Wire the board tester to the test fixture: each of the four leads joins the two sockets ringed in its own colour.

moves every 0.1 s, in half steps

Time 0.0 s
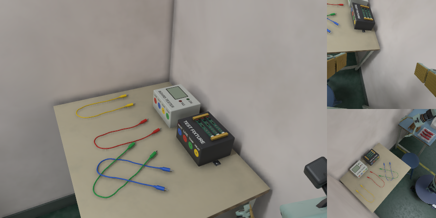C536 R572598315527568568593462501176e492437254

R500500500500500500460
R497500503497498499460
R491502510492492497460
R481504523483486494460
R474508532475480491460
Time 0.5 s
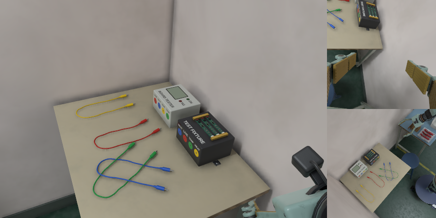C536 R569599319524573564591460512130e491435257

R466508544466474486460
R459512549460468482460
R455514555458466481460
R457516554459464478460
R455518555459464478460
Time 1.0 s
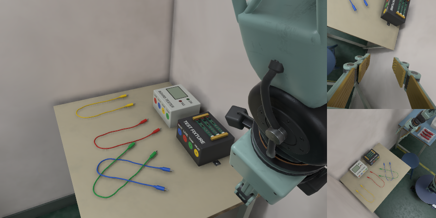C536 R558603332523588542572456554058e480429275

R453520556461464477464
R455520555464464476500
R458522551466464475500
R460522546471466477500
R465522540477470481500
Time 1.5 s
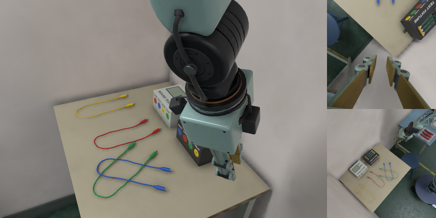C536 R546608347532592523539465585030e469428296

R470522534480474482500
R470520538482472482500
R461526548479464476500
R455532555476458473500
R451536561478456472500
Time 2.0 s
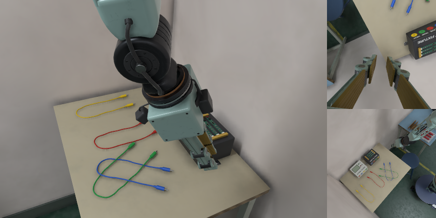C536 R536616360546587517501480598029e463432313

R451538561480456471500
R448542564484454472500
R446548569489452472500
R445552572493450473500
R442556575496448474500
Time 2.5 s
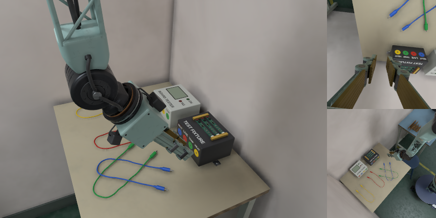C536 R521628378558576530454499589030e461445336

R439562579502448478500
R437566579510448481500
R438570577515452483500
R443570573519456488500
R451562561519464492500
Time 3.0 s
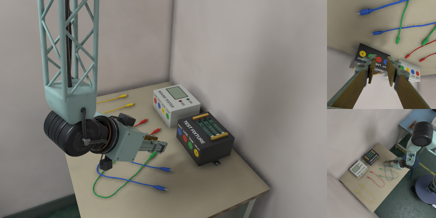C536 R505646400550563559422504562030e468473357

R464548545518472497500
R475534529515480500500
R489522515511486500500
R499510507
hold
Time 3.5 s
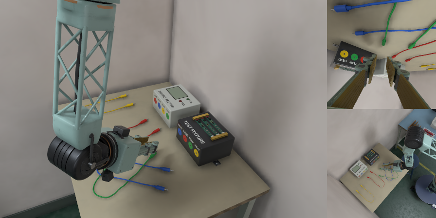C536 R499653406543556570414501552030e475489362

hold
hold
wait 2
R502500499
hold
R502500499
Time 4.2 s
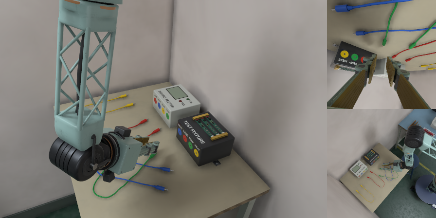C536 R500653406543556571414500552030e476489361

hold
hold
R500504500
R502520506500502500500
R505540511500504500500
R503554514500504500500
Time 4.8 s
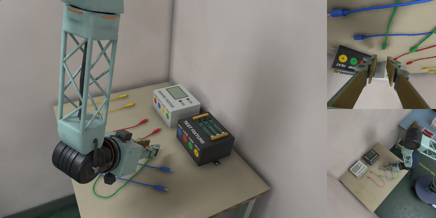C536 R500659407544556570415500553029e476493364

R504558516502504499500
R505550511
R504536509500502500500
R502518504
hold
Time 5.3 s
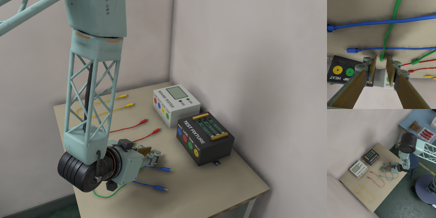C536 R501668410545556570416500555030e477505369

R500502500500500500490
R500502500500500500490
R500502500498500501490
hold
R502502499500500500480
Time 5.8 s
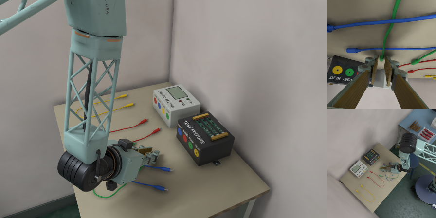C536 R501669410545556570416500554020e477505369

hold
hold
hold
hold
hold
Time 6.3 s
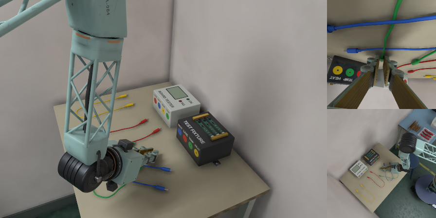C536 R501669410545556570416500554011e477506369

hold
hold
R510486498498506501500
R521472498500512500500
R532462498500520500500
R540460499500528500500
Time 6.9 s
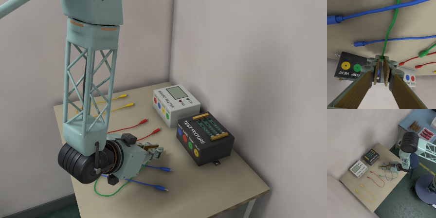C536 R507663409552556565422499563011e474500368

R542470498497532499500
R540480497497536499500
R538488498499538498500
R536490498498538496500
R539492501498534496500
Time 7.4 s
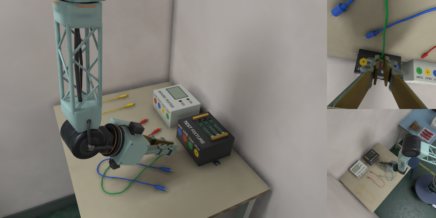C536 R518658409569556546445499583011e463493373

R538494504499526498500
R536498509497516499500
R531502513497508499500
R516502508500504500500
hold
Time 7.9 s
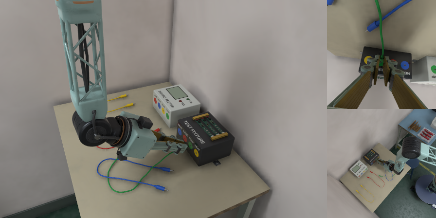C536 R526658411574556538454500589011e461493374

R500498500
hold
hold
R503500501
R506500504
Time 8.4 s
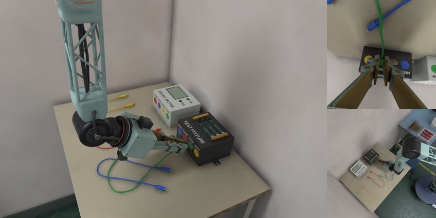C536 R526658411574556538454500589011e461493374

R507500506
R509500505
R510500504
R510500504
hold
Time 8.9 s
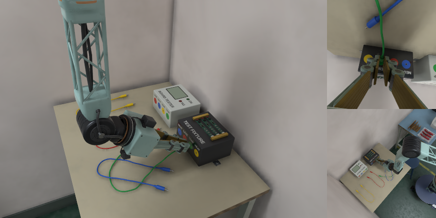C536 R528658412574556538454500589011e462493374

hold
R511500506
R517500510
R519500510
R519498510
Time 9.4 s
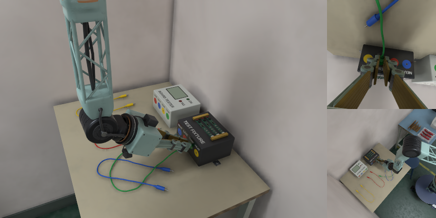C536 R529658413573557538454500589011e463492373

R522498513
R525498514
R520500511
R516498508
R506498504
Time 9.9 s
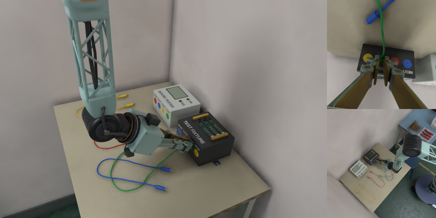C536 R530658413573558538454500589011e463492372

R497498499
R497498499
R499498498501500497500
R499498498
hold
R500500500
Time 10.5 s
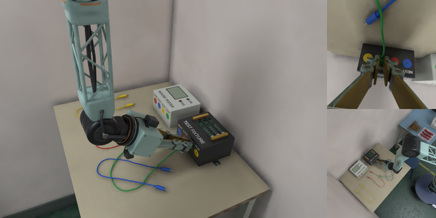C536 R530658413574555539454500589011e463494373

hold
hold
hold
R500500500500500500519
hold
hold
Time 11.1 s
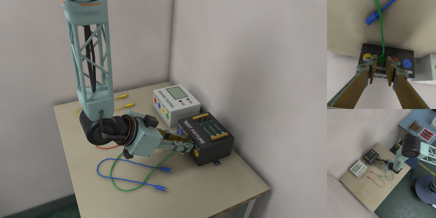C536 R530658413574555539454500589030e463494373

R500500500
hold
R491490495
R478478489
R457468496500496500500
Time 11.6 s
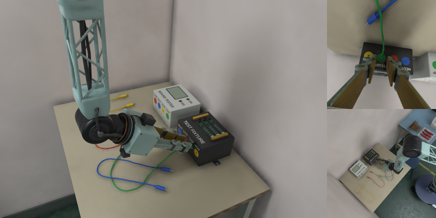C536 R527655412574555539453500588030e461491373

R442466511500492500500
R438476538500488500500
R441492563500484500500
R445508576499482498500
R444510581499480498500
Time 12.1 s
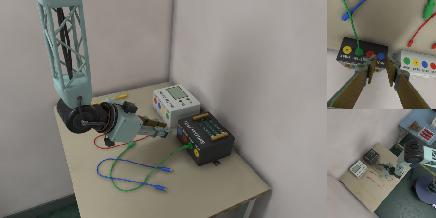C536 R510652426568555548442501581030e450487377

R446514576502480499500
R453518566503480501500
R463518554503484501500
R475514534501488502500
R488508518
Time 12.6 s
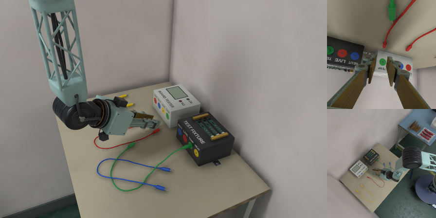C536 R500656441562554557432500573030e444492383

hold
R500500500
R500500500500498500500
hold
hold
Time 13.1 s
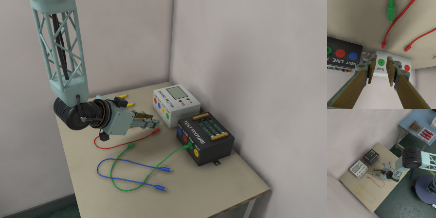C536 R500656441561554558431500573030e444492383

R503512501
R507528506500498500500
R508542510
R509546507502498499500
R507540508
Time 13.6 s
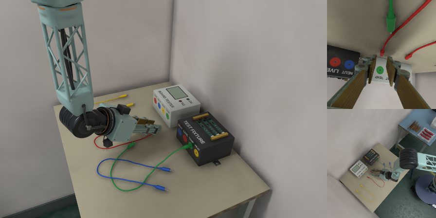C536 R502665443561554558430500572030e447500385

R506532504
R503518503
hold
hold
R500500500498500501490
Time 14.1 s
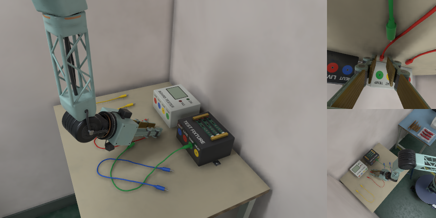C536 R503668443560554559430500572030e448505386

R500500500500500500490
R500502500500500500470
hold
R500500500
hold
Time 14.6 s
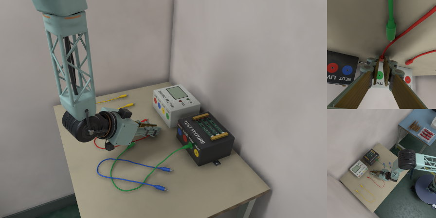C536 R503669443560554558430500572011e448505386

hold
hold
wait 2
R500482494
R501462487500502500500
R505440474500504500500
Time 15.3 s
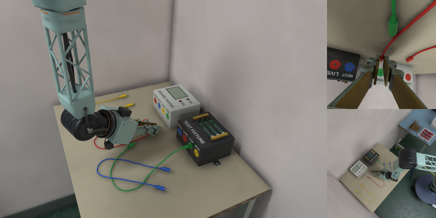C536 R502665442561554558431500572011e448501385

R509432464500508500500
R522444442500516500500
R534468424500524500500
R540492417499528498500
R543506424499530498500
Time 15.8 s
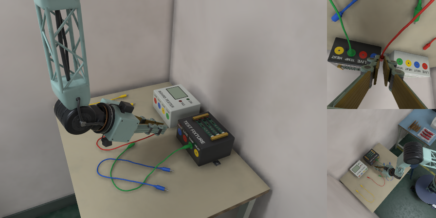C536 R509653425568555549442499581011e449489379

R546516449499524498500
R547522477499516498500
R540524499
R529520508
R516510507
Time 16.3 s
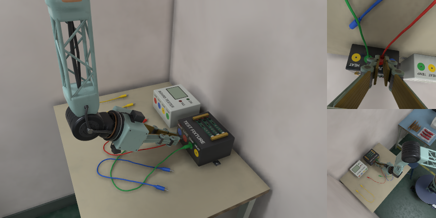C536 R520658419574554541452500588011e454494379

hold
R500500500500500500500
hold
hold
R505498502
R508498503
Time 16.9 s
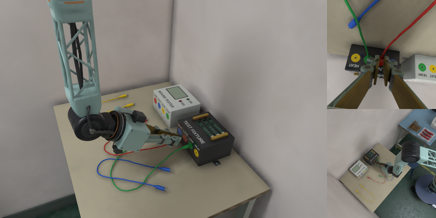C536 R521658420574554541452500588011e455495378

R509500505
R509500505
R510500504
R510500504
hold
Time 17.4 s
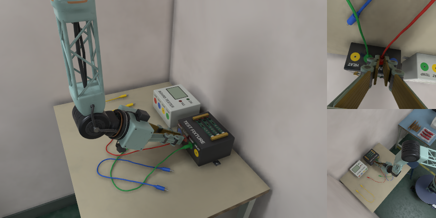C536 R523658421574554540452500588011e456494378

R503500503
hold
hold
R509500505
R516500508
R517500510
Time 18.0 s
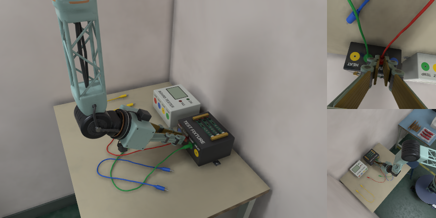C536 R524658421573555540452500588011e457494377

R520500511
R522500513
R522500511
hold
hold
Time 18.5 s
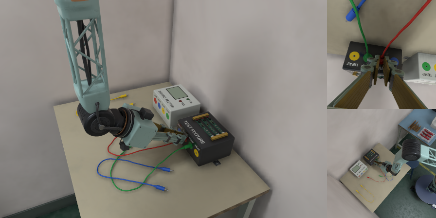C536 R526658422573556540452500588011e458493376

R509500507
R501500502
R498500501
hold
hold
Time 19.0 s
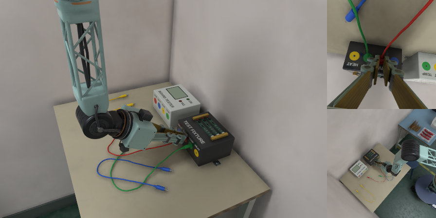C536 R525658422574554541452499588011e457495377

R502498499499500498519
hold
hold
R500500500
hold
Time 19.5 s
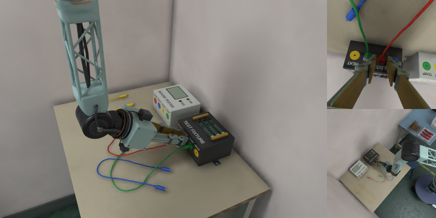C536 R526658422574554540452500588030e457495377

hold
R492494497
R481484490
R462472485500498500500
R439466482498492501500
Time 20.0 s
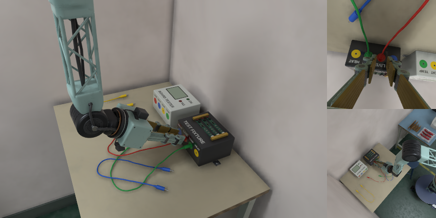C536 R521655420574554541451500587030e454491377

R420472485498484501500
R409488494499476503500
R403502500499470503500
R399508502500468500500
R402514503500466500500
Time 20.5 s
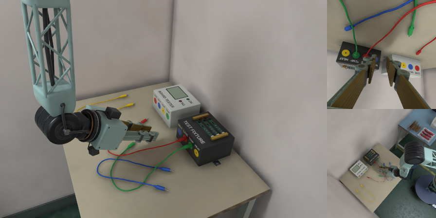C536 R496651418562555556433501574030e447487379

R408520503499468503500
R425522500499474503500
R447520502501480502500
R470514501501486502500
R487506501
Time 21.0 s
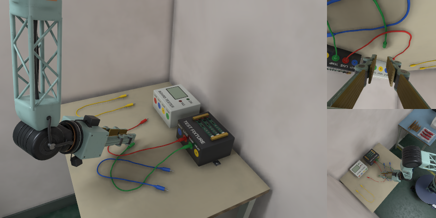C536 R478656418550556566420501559030e445493382

hold
R502502499
hold
hold
R502516506
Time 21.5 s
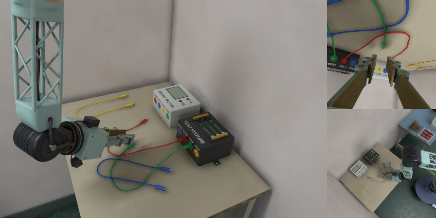C536 R478656418549556567419501558030e446493382

R506532509501502502500
R507544512
R506544510500502500500
R506540509
R505530507
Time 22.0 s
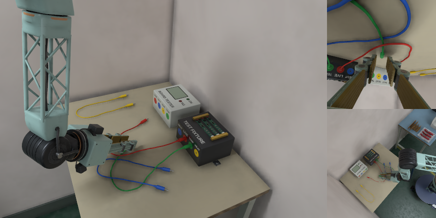C536 R480667421549556566420500560030e448503386

R503516503
hold
hold
R500502500500500500490
R500502500500500500490
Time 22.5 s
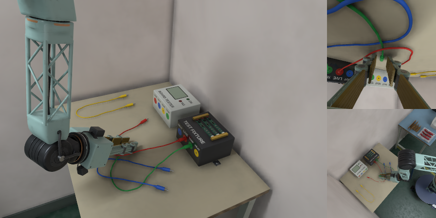C536 R480668421550556567420500560030e448506386

R500502500498500501490
R500502500498500501490
R500500500500500500490
R500500500500500500491
R500500500500500500488
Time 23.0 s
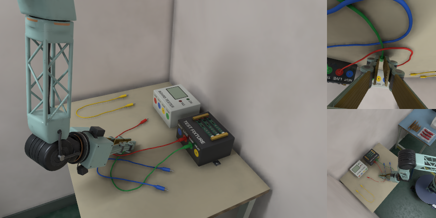C536 R480669421549556566420500560011e448505386

hold
hold
hold
R504482505500502500500
R510462513500504500500
R520446529500510500500
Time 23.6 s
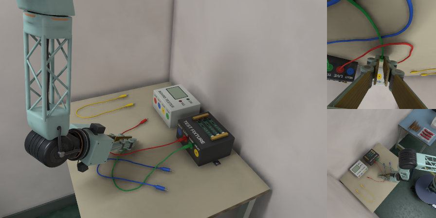C536 R481665423550556566420500561011e447501385

R531440546500518500500
R542458561498528501500
R549484568497536499500
R551500572497540499500
R546504572499538498500
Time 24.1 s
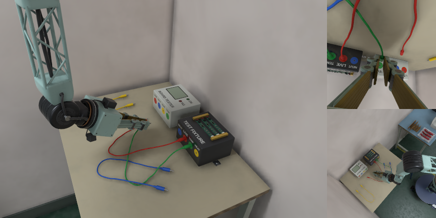C536 R493657439565557551438500579011e435491386

R543504564500532500500
R541506554500524500500
R539504538502514499500
R531506524
R519506510
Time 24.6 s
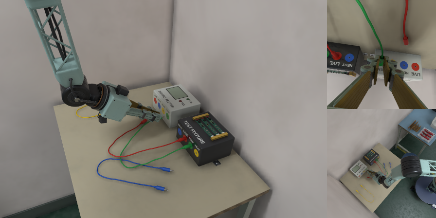C536 R504658452573557537455500589011e432496389

hold
R500500500500500500500
hold
hold
R503498501
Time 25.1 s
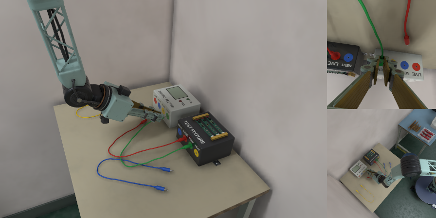C536 R505658452573557538455500589011e432497389

R505500502
R508500503
R510500504
R510500504
R510500504
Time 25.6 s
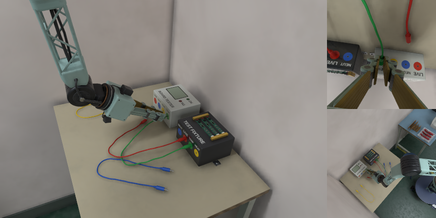C536 R507658453573557537455500589011e434497389

hold
R503500503
hold
hold
R509500505
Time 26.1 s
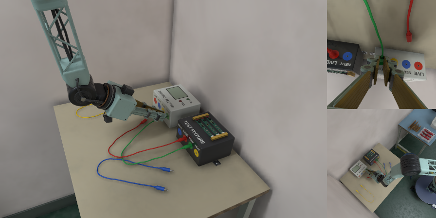C536 R508658453573557537455500589011e434497389

R516500508
R516500508
R517500510
R517500510
R520500511
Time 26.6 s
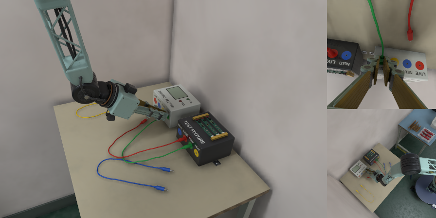C536 R510658454572558537455500589011e435497388

R520500511
R517500510
R507500506
R498500501
R497500499
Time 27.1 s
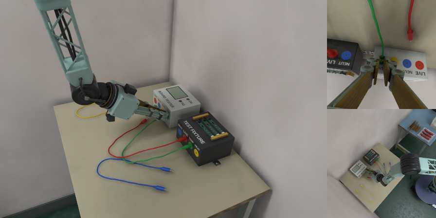C536 R510658454573557538454499589011e436497388

hold
hold
R502500499499502498519
hold
hold
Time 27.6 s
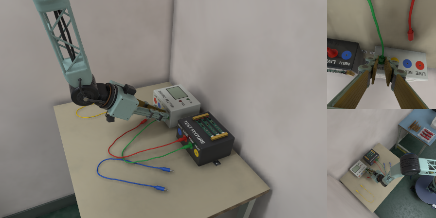C536 R510658454574556537455500589025e435498389

hold
hold
hold
R492494497
R481484490
R463474489500496500500
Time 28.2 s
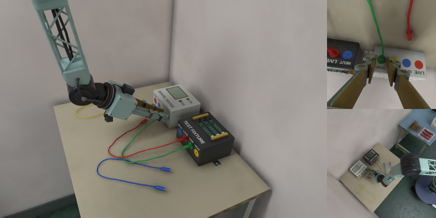C536 R508657453574556538455500589030e434496389

R442472491501492497500
R429486501502488495500
R424506516503484492500
R435520520503484492500
R451518518504486494500
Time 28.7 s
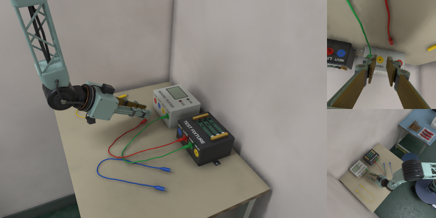C536 R490655455571552548444500583030e423495391

R471512509503490497500
hold
R499502503
hold
hold
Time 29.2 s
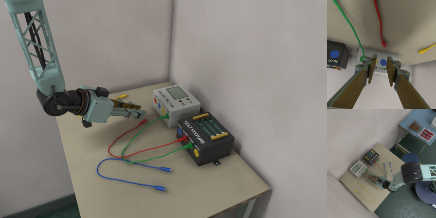C536 R486656456570550551441500580030e422498393

R503514503
R509532505
R512544508
R509544507
R507538508
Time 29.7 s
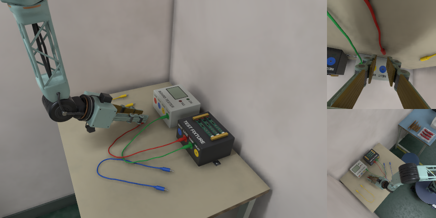C536 R488664458570550551441500581030e424506395

R506530504
R505516502
hold
hold
R499500498500500500470
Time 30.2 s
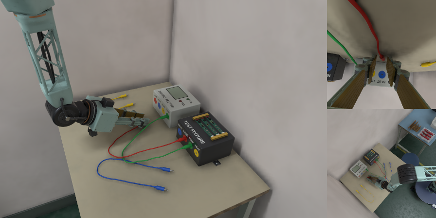C536 R489669458570550551441500580030e425510396

hold
R500500500
hold
hold
hold
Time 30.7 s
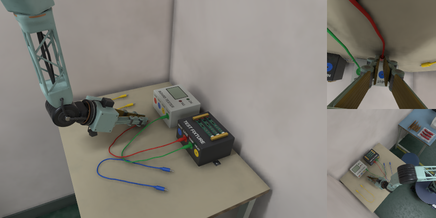C536 R489669458570550551441500580011e425510396

hold
hold
R498486512500502500500
R497470525500504500500
R494456543498510501500
R492454561498516501500
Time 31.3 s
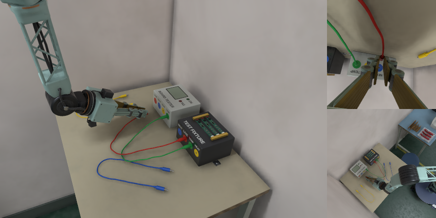C536 R489662465572550548444500583011e422506396

R494464571500518500500
R504480568500516500500
R514492550502508499500
R523500530502502499500
R518502512
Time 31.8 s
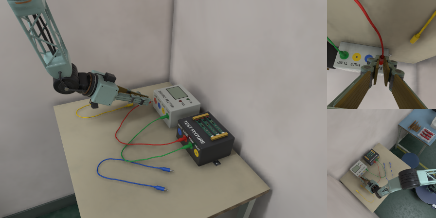C536 R492658479577550540454501589011e416507398

hold
hold
hold
R503500503
R508500503
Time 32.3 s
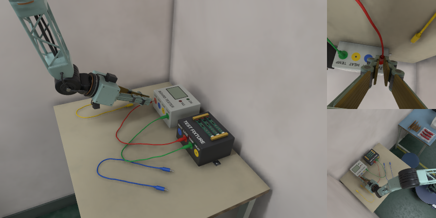C536 R492658479577550540453500588011e417508398

R510500504
R509500505
R509500505
R509500505
hold
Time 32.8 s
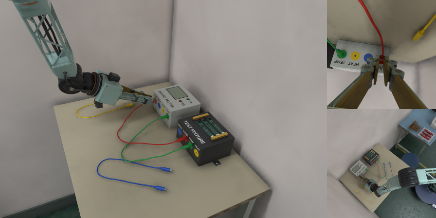C536 R495658480577550540453500588011e418509398

R503500501
R503500501
hold
R503500501
R508500503
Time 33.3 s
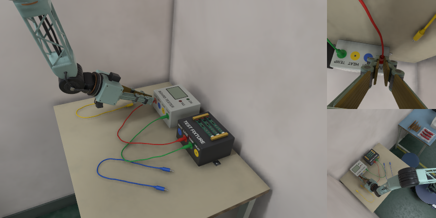C536 R495658480576550540453500588011e419508398

R516500507
R516500508
R519500510
R519500510
R522500511
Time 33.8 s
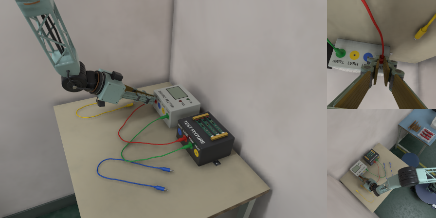C536 R496658481576552540453501588011e420509397

hold
R519500510
R509500505
R500500500
R499500498
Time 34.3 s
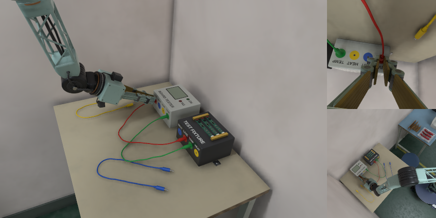C536 R496658481576550541453500588011e420509397

hold
R502500499
hold
R502500499502500499519
hold
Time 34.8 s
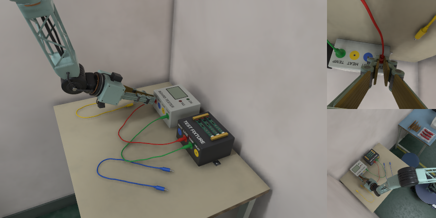C536 R496658481576550541453499588012e420509398

hold
hold
hold
hold
R497498499
R486486493
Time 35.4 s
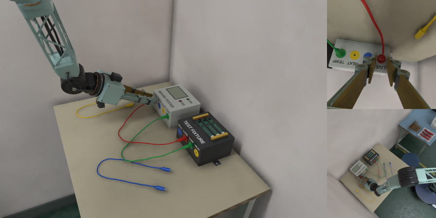C536 R496658481576550541453500588030e420509398

R469474487
R439472492498500501500
R415482504
R406500519497502503500
R410514528497500503500
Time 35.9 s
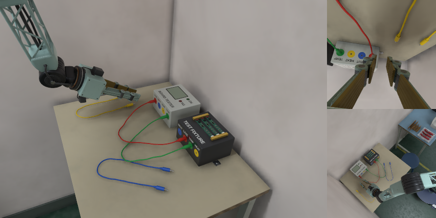C536 R476654482575551541452500588030e407502398

R427518527497500503500
R450514520
R477506512
hold
hold
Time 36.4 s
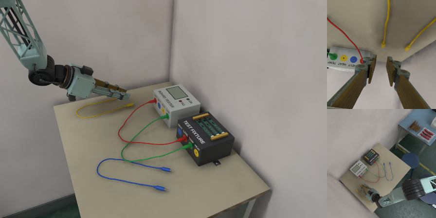C536 R467656485575552540453500588030e399506400

hold
R504516500500498500500
R508532503
R511546506500498500500
R511544506500496500500
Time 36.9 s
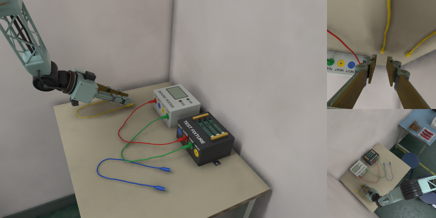C536 R469663486575553541452500588030e400511402

R510538504
R508530503
R503516501
hold
hold
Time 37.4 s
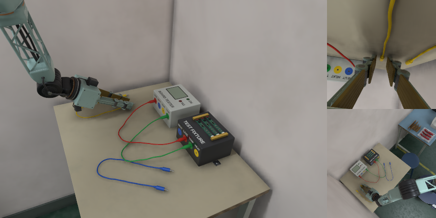C536 R470669487574552542451500587030e402517403

R500500500499500503470
hold
R500502500500500500500
hold
hold
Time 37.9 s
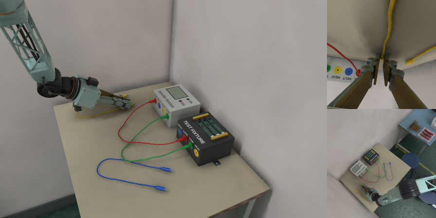C536 R470669487574553542451500587011e402516403

hold
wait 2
R505484496
R508464493
R515442483
R521432472498502501500
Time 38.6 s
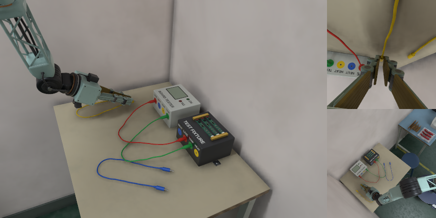C536 R472662485574553543450500587010e403509401

R535442453498504501500
R548462437500506500500
R558486429
R560500424499506498500
R559508428
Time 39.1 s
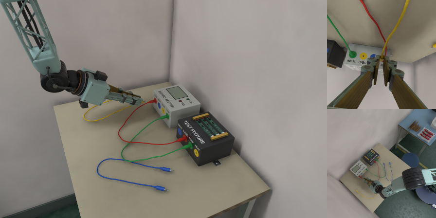C536 R485653468574553541452499588010e414497394

R555510439497506499500
R551514462
R547520488500504500500
R538522504500504500500
R528516510
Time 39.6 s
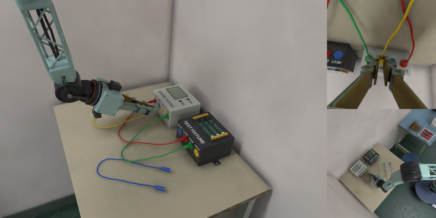C536 R498657460576553538456500590010e424500393

R514508507
R505504502
hold
hold
R503498501
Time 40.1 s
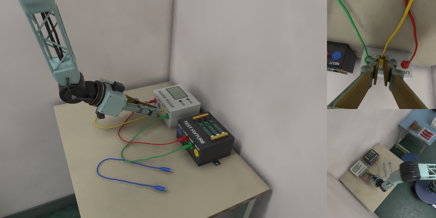C536 R500658461576553538456500590010e426501393

R506498504
R509500505
R509500505
R510500504
R510500504
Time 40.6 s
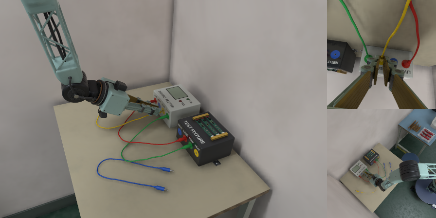C536 R502658462576553538456500590010e427501393

hold
hold
hold
R511500506
R517500510
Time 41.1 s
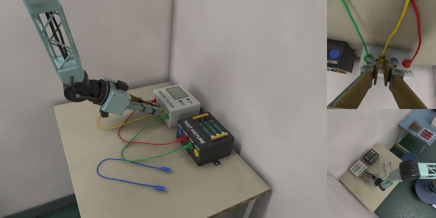C536 R504658462576554537456500590010e428502393

R519500510
R522498511
R524498512
R522500511
R522500511
R519500510
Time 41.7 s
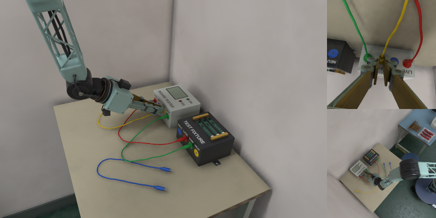C536 R505658463575555537455500590010e429501392

R510500504
R501500502
R500500500
hold
hold
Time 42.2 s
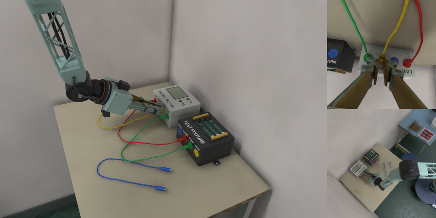C536 R505658463576554538455500590010e429502393

R504500498499500498519
hold
hold
hold
R500500500
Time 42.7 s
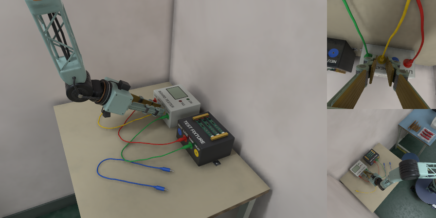C536 R505658463576553538455500589030e429502393

hold
R492492497
R479480491
R459470495500498500500
R438466512500492500500
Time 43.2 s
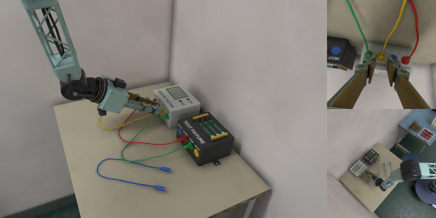C536 R500654462575553539454500589030e426498392

R427474534500488500500
R428488557500484500500
R429502576500478500500
R429502581500476500500
R428502579502476499500
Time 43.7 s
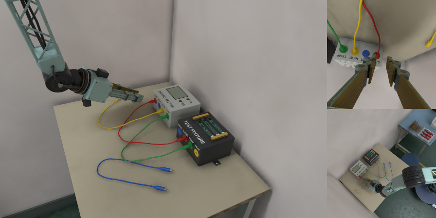C536 R480651478568553550440501580030e414496394

R430508578503476501500
R432512577501476502500
R436516571501476502500
R444518559503478501500
R462518544503484501500
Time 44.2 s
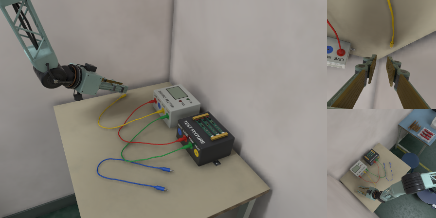C536 R462654497558553562426501568030e406502398

R478512526503490501500
hold
R499502503
hold
R502500499500498500500
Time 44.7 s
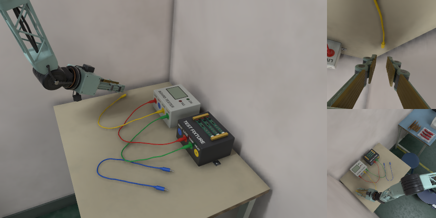C536 R459656501555552565424500565030e406504399

R503508503
R507524508
R508540510
R510546509
R509542511500498500500
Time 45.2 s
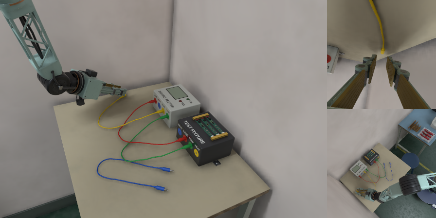C536 R461663503555552565423500564030e407511401

R507536508
R504520505
R501510502
hold
hold
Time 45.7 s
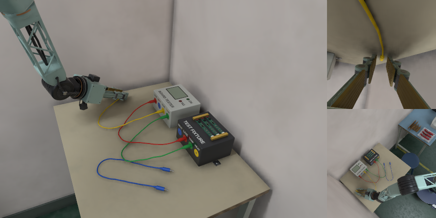C536 R462669504554552566423500564030e409516402

R497502499500500500470
hold
hold
hold
hold
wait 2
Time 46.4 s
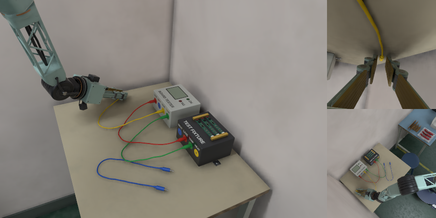C536 R462669504554552566423500564017e408516402

hold
hold
hold
hold
hold
R504480494
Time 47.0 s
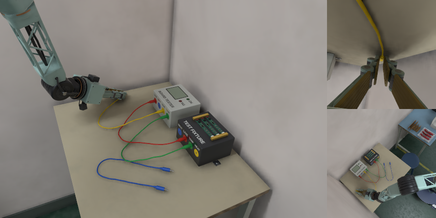C536 R462669504555552566423500564011e408516402

R510458487
R515432474498502501500
R525424460498506501500
R538442435498508501500
R551472417500510500500
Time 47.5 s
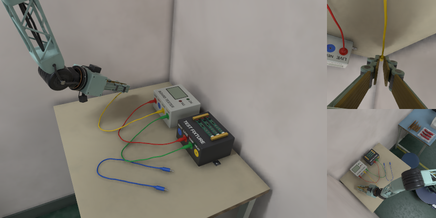C536 R469653491556553564425500566011e412499396

R557492406500512500500
R556500404499514498500
R558502403499516498500
R558504403499516498500
R560502402499514498500
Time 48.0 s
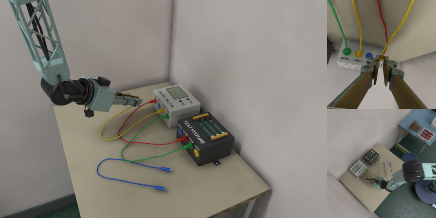C536 R484652465562552558432499574011e423493391

R558502403497514499500
R558504403497514499500
R558504403497514499500
R558504403499514498500
R557504401499516498500
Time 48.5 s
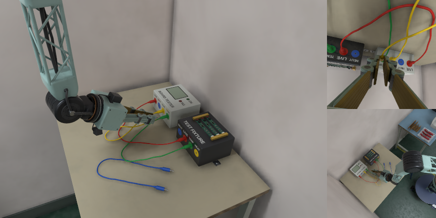C536 R500653439568552551440499580011e436491385

R555504402499514498500
R558504403499514498500
R558502403499514498500
R556504404497514499500
R554504405497514499500
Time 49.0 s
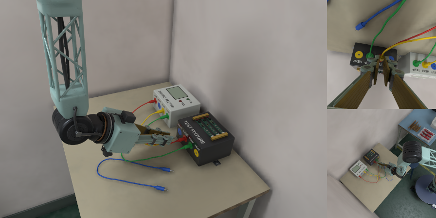C536 R515653412573552543450500586011e452491378

R555504413499514498500
R554510437499510498500
R554518467499508498500
R545522495
R533518508
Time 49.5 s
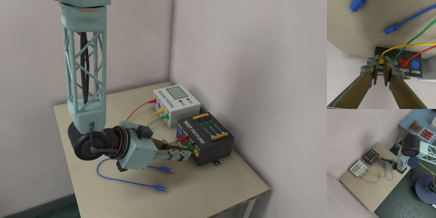C536 R529657401577552538455500590011e465495372

R518510508
R506504504
hold
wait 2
R503500501
R506500504
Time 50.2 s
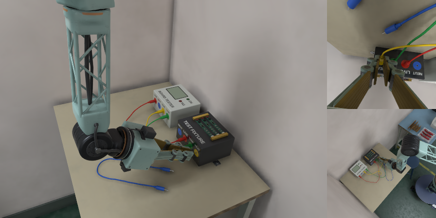C536 R530658402577552538455500590011e467496372

R508500503
R509500505
R510500504
R509500505
hold
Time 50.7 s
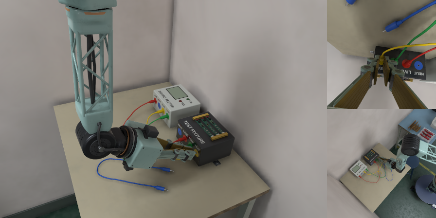C536 R532658403577552538456500590011e468496371

hold
hold
R509500507
R516500508
R519500510
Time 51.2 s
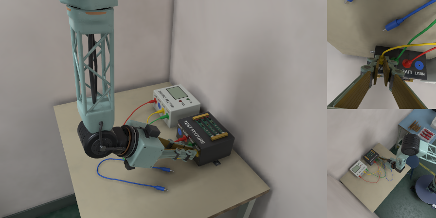C536 R533658403576552538456500590011e468496371

R520500511
R523500514
R522500513
R520500511
hold
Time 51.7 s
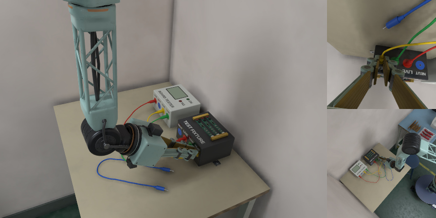C536 R534658404575554537455500589011e469495370

R509500507
R501500502
R498500501
hold
hold
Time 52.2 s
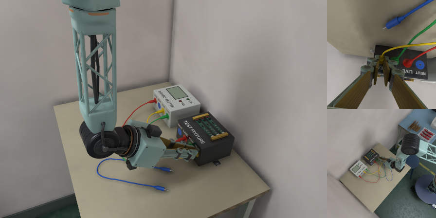C536 R534658404577552538455500590011e469496371

R500500500500500500519
R500500500
hold
hold
hold
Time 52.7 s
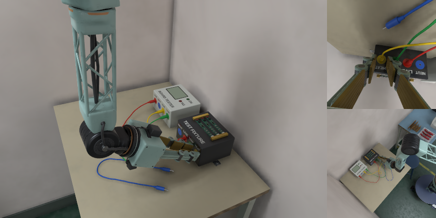C536 R534658404577552538455500590030e469496371

hold
R492494497
R481482490
R465470484500506500500
R451468481501516502500
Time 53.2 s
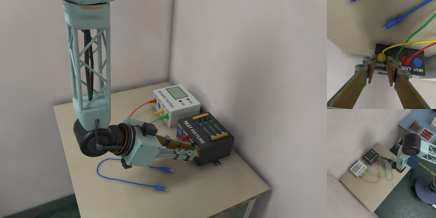C536 R530655402577552537456500590030e465493371

R448476484499526503500
R456494492498532501500
R462508498498538501500
R464510497497540503500
R464508497497540503500
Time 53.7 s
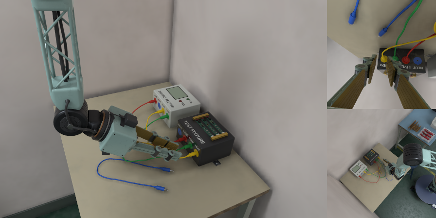C536 R518653399583554515483499599030e445489381

R464508497499538503500
R463510500499538503500
R465510499497536503500
R470510499497530503500
R480506499499522503500
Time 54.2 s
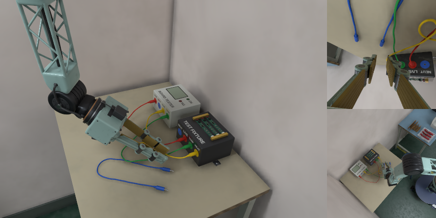C536 R509656399582556487515500599030e432492388

R488502498501514502500
hold
hold
hold
R504516500
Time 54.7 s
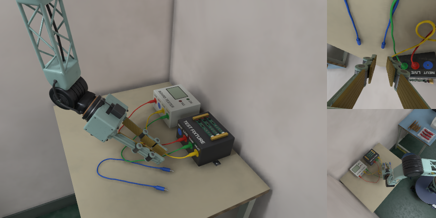C536 R507656399581557482522500598030e431493388

R510534498
R514544498500502500500
R512544497
R510540498500500500500
R507530497
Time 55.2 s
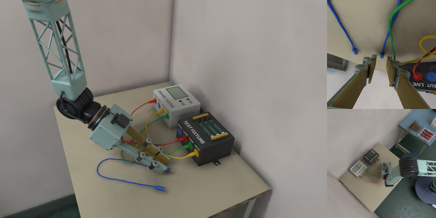C536 R510667398580556481523500597030e434503391

R504514498
R502504499
hold
R500500500500500500470
hold
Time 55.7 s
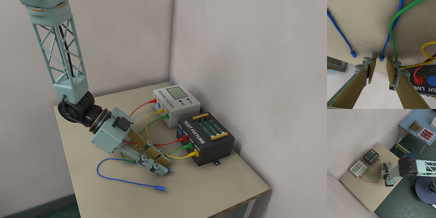C536 R511668398580556481523500597030e435505392

hold
hold
hold
hold
hold
hold
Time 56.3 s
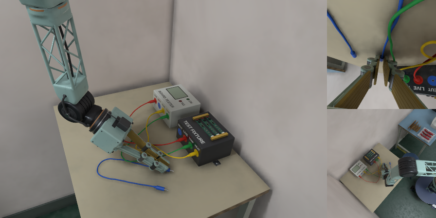C536 R511668398580556481523500597010e435505392

R500482500
R500460500
R497434503501498502500
R495422515500496500500
R486440546498488501500
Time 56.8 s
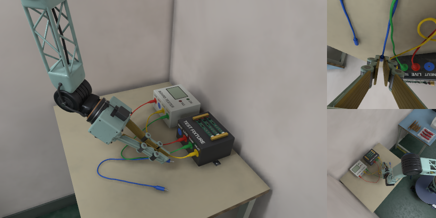C536 R510656399581557484520499598010e433493387

R477472581497480499500
R470494596499474498500
R467500600501470497500
R469504599504468498500
R467506600503468501500
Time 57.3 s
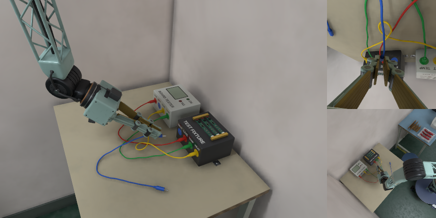C536 R503652424583556501498501600010e423491390

R466504598503468501500
R467504600503466501500
R468504602503466501500
R469504599503466501500
R470504596503468501500
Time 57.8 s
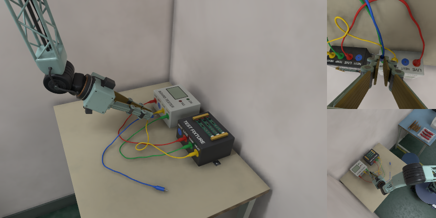C536 R494653451579556524470502596010e418494392

R475506592503470501500
R493512574503476501500
R513518553503484501500
R526522533
R527520519
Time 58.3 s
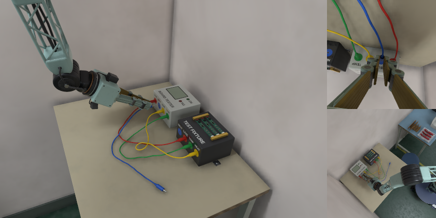C536 R494656469574557536456501590010e420500394

R518512508503496501500
hold
hold
hold
R504502500
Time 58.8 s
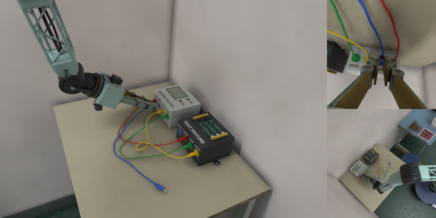C536 R496658470573556538454500589010e422501394

R508502503
R510502504
R509500505
R509500505
R510500504
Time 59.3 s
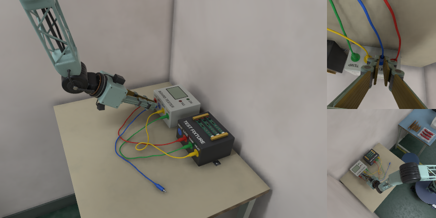C536 R498658471573557538454500589010e424502394

hold
hold
hold
R510500504
R518500508
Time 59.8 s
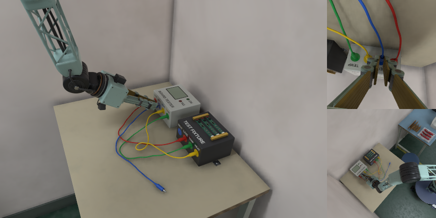C536 R499658471573557538454500589010e424502394

R519500510
R519498510
R524498512
R524500512
R524500512
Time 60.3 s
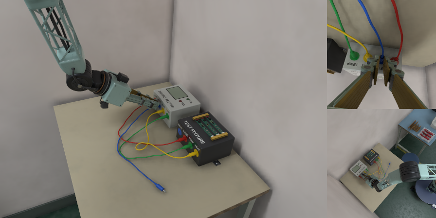C536 R501658472572558537454500589011e426502393

R514500507
R505500502
R497500497
R497500497
R497500497
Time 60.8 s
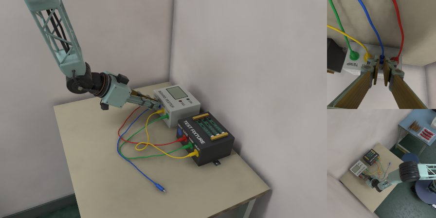C536 R501658472573556539454500589011e426503394

hold
hold
R500500500
hold
hold
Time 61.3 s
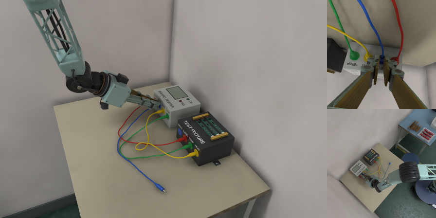C536 R501658472574557537455501589011e425503394

hold
hold
R500500500
R500500500498502501500
hold
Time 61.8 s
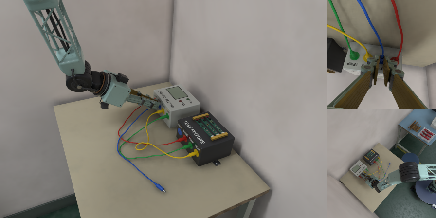C536 R501658472574557536455501589011e425503394

hold
R500500500500498500519
hold
hold
hold
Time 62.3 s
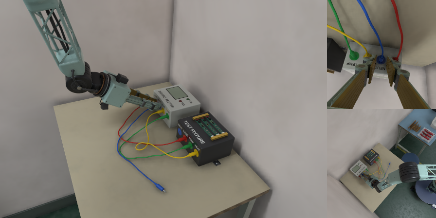C536 R501658473574556538454501589030e425503394

R497498499
R486488493
R475474480501502502510
R467466457500506500500
R471468434499510498500
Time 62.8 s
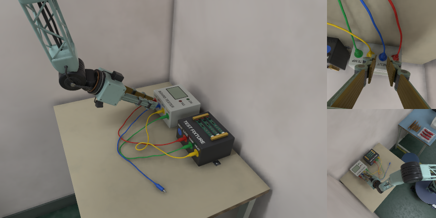C536 R496653467574556537456500590036e422497392

R485480415499516498500
R503494402499522498500
R514504397498526496500
R514504395498526496500
R514504395498526496500
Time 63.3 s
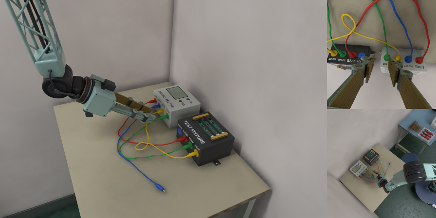C536 R496651442580555524471499596040e421491390

R514502395497526497500
R514504395497528497500
R513502393498528496500
R512502396496526495500
R512502396496526495500
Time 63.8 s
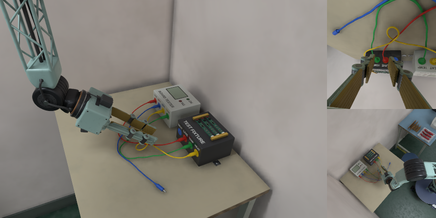C536 R500651413585553507492500600040e423490389

R514506395498528496500
R514512395498528496500
R511518400497526497500
R511520409497522497500
R508520430497518497500
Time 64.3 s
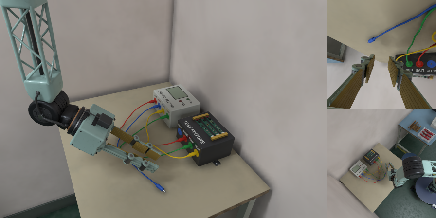C536 R503654387585551490513499599040e428493389

R505516453497514499500
R502510478
hold
hold
hold
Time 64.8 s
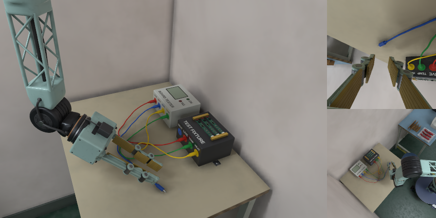C536 R503656380585550484518500598040e430496390

R506516498
R510532498
R512544497
R512544497
R512538497
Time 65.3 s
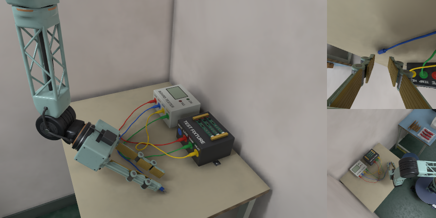C536 R506665380585550483519501598040e433504392

R508528499502498499500
R504516498
hold
hold
R500500500500500500460
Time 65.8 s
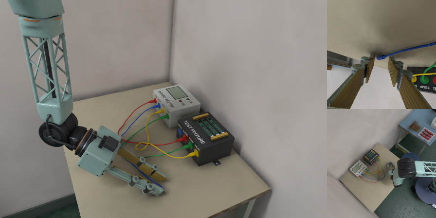C536 R507669380585550484518500598040e435508393

hold
hold
hold
hold
hold
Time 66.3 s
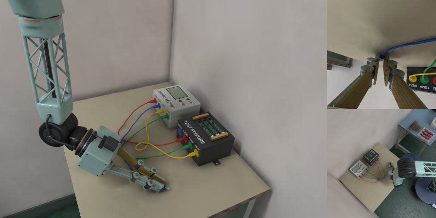C536 R507669380585550484518500598011e435508393

hold
hold
R500482506500498500500
R501460513500496500500
R501436523501494502500
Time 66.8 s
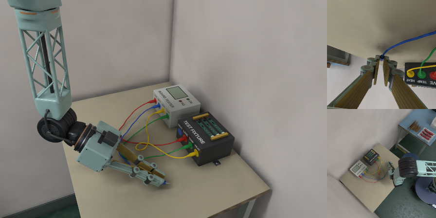C536 R507663382586550486516500599011e434504392

R502428538500488500500
R503442561500478500500
R506468578499468498500
R506492584499464498500
R504502585501462497500
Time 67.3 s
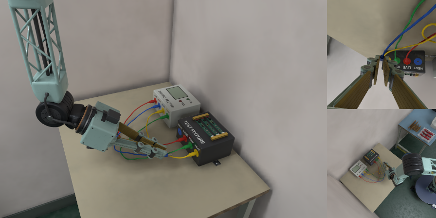C536 R508652400586550506492501600011e432492387

R504506585502460499500
R504506585503460501500
R503506583503460501500
R506508578503462501500
R517514562503472501500
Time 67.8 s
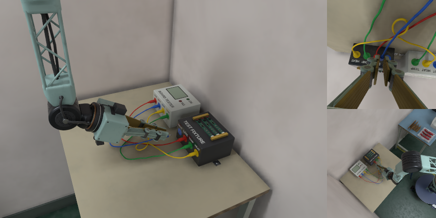C536 R510654422580550533461501592011e438494386

R528520547503480501500
R532524532
R530520520
R519514510
hold
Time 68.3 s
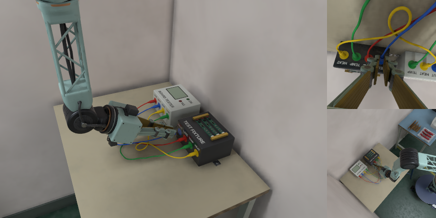C536 R516658429578550539455500589011e446499385

hold
hold
R503500501
R505500502
R508502503
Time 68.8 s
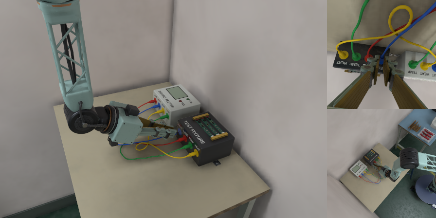C536 R517658429578550539455500589011e446499385

R509502505
R510500504
R510500504
hold
hold
hold
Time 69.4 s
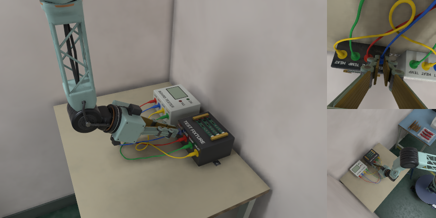C536 R519658430578550539455500589011e447499384

R510500504
R518500508
R518500508
R519498510
R522500513
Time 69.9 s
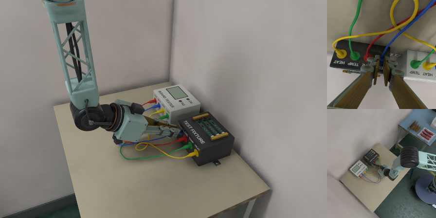C536 R521658431577551538455500589011e448498383

R525500514
hold
R516500508
R506500504
R497500499
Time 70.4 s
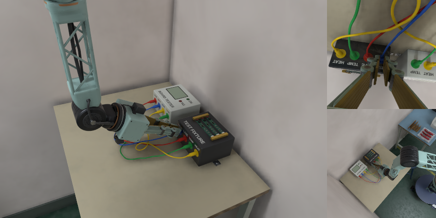C536 R521658431577551539455500589011e449498383

R497500497
hold
hold
R500500500500500500500
hold
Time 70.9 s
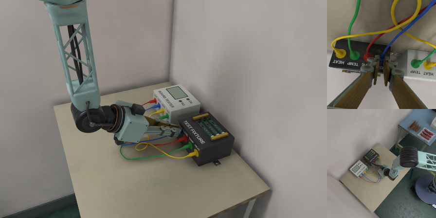C536 R521658431577549540455500589011e449499384

hold
hold
R498500501500500500519
hold
hold
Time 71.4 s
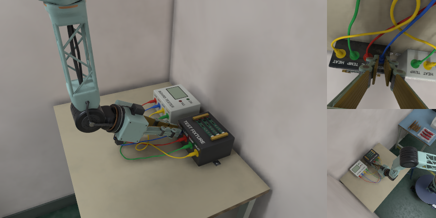C536 R521658431578549539455500589023e449499384

hold
hold
hold
R497496497
R484486492
R469472487500500500540
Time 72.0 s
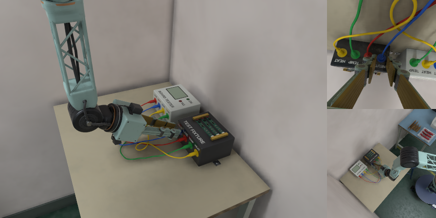C536 R518656430577549540455500589030e448498384

R450460484500500500540
R438454486498500501540
R426454498498502501540
R422458506499502498529
R423462512499502498500
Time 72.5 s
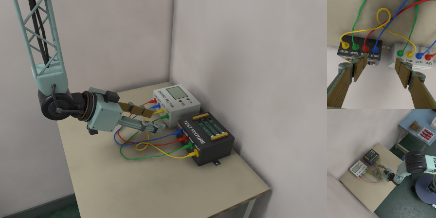C536 R500644429577550540454500589080e433486384

R433468510
R452476509
R472486505
R488496503
hold
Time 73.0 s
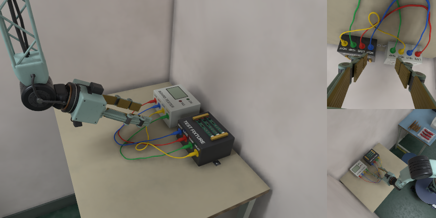C536 R490640430578550539455500589080e421480385

R500500500
hold
hold
hold
hold
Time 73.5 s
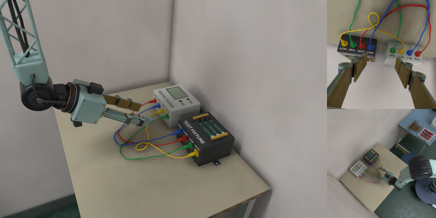C536 R490639430578549539455500589080e421480385

hold
hold
hold
hold
hold
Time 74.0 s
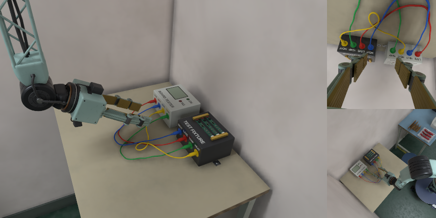C536 R490640430578550539455500589080e421480385

done
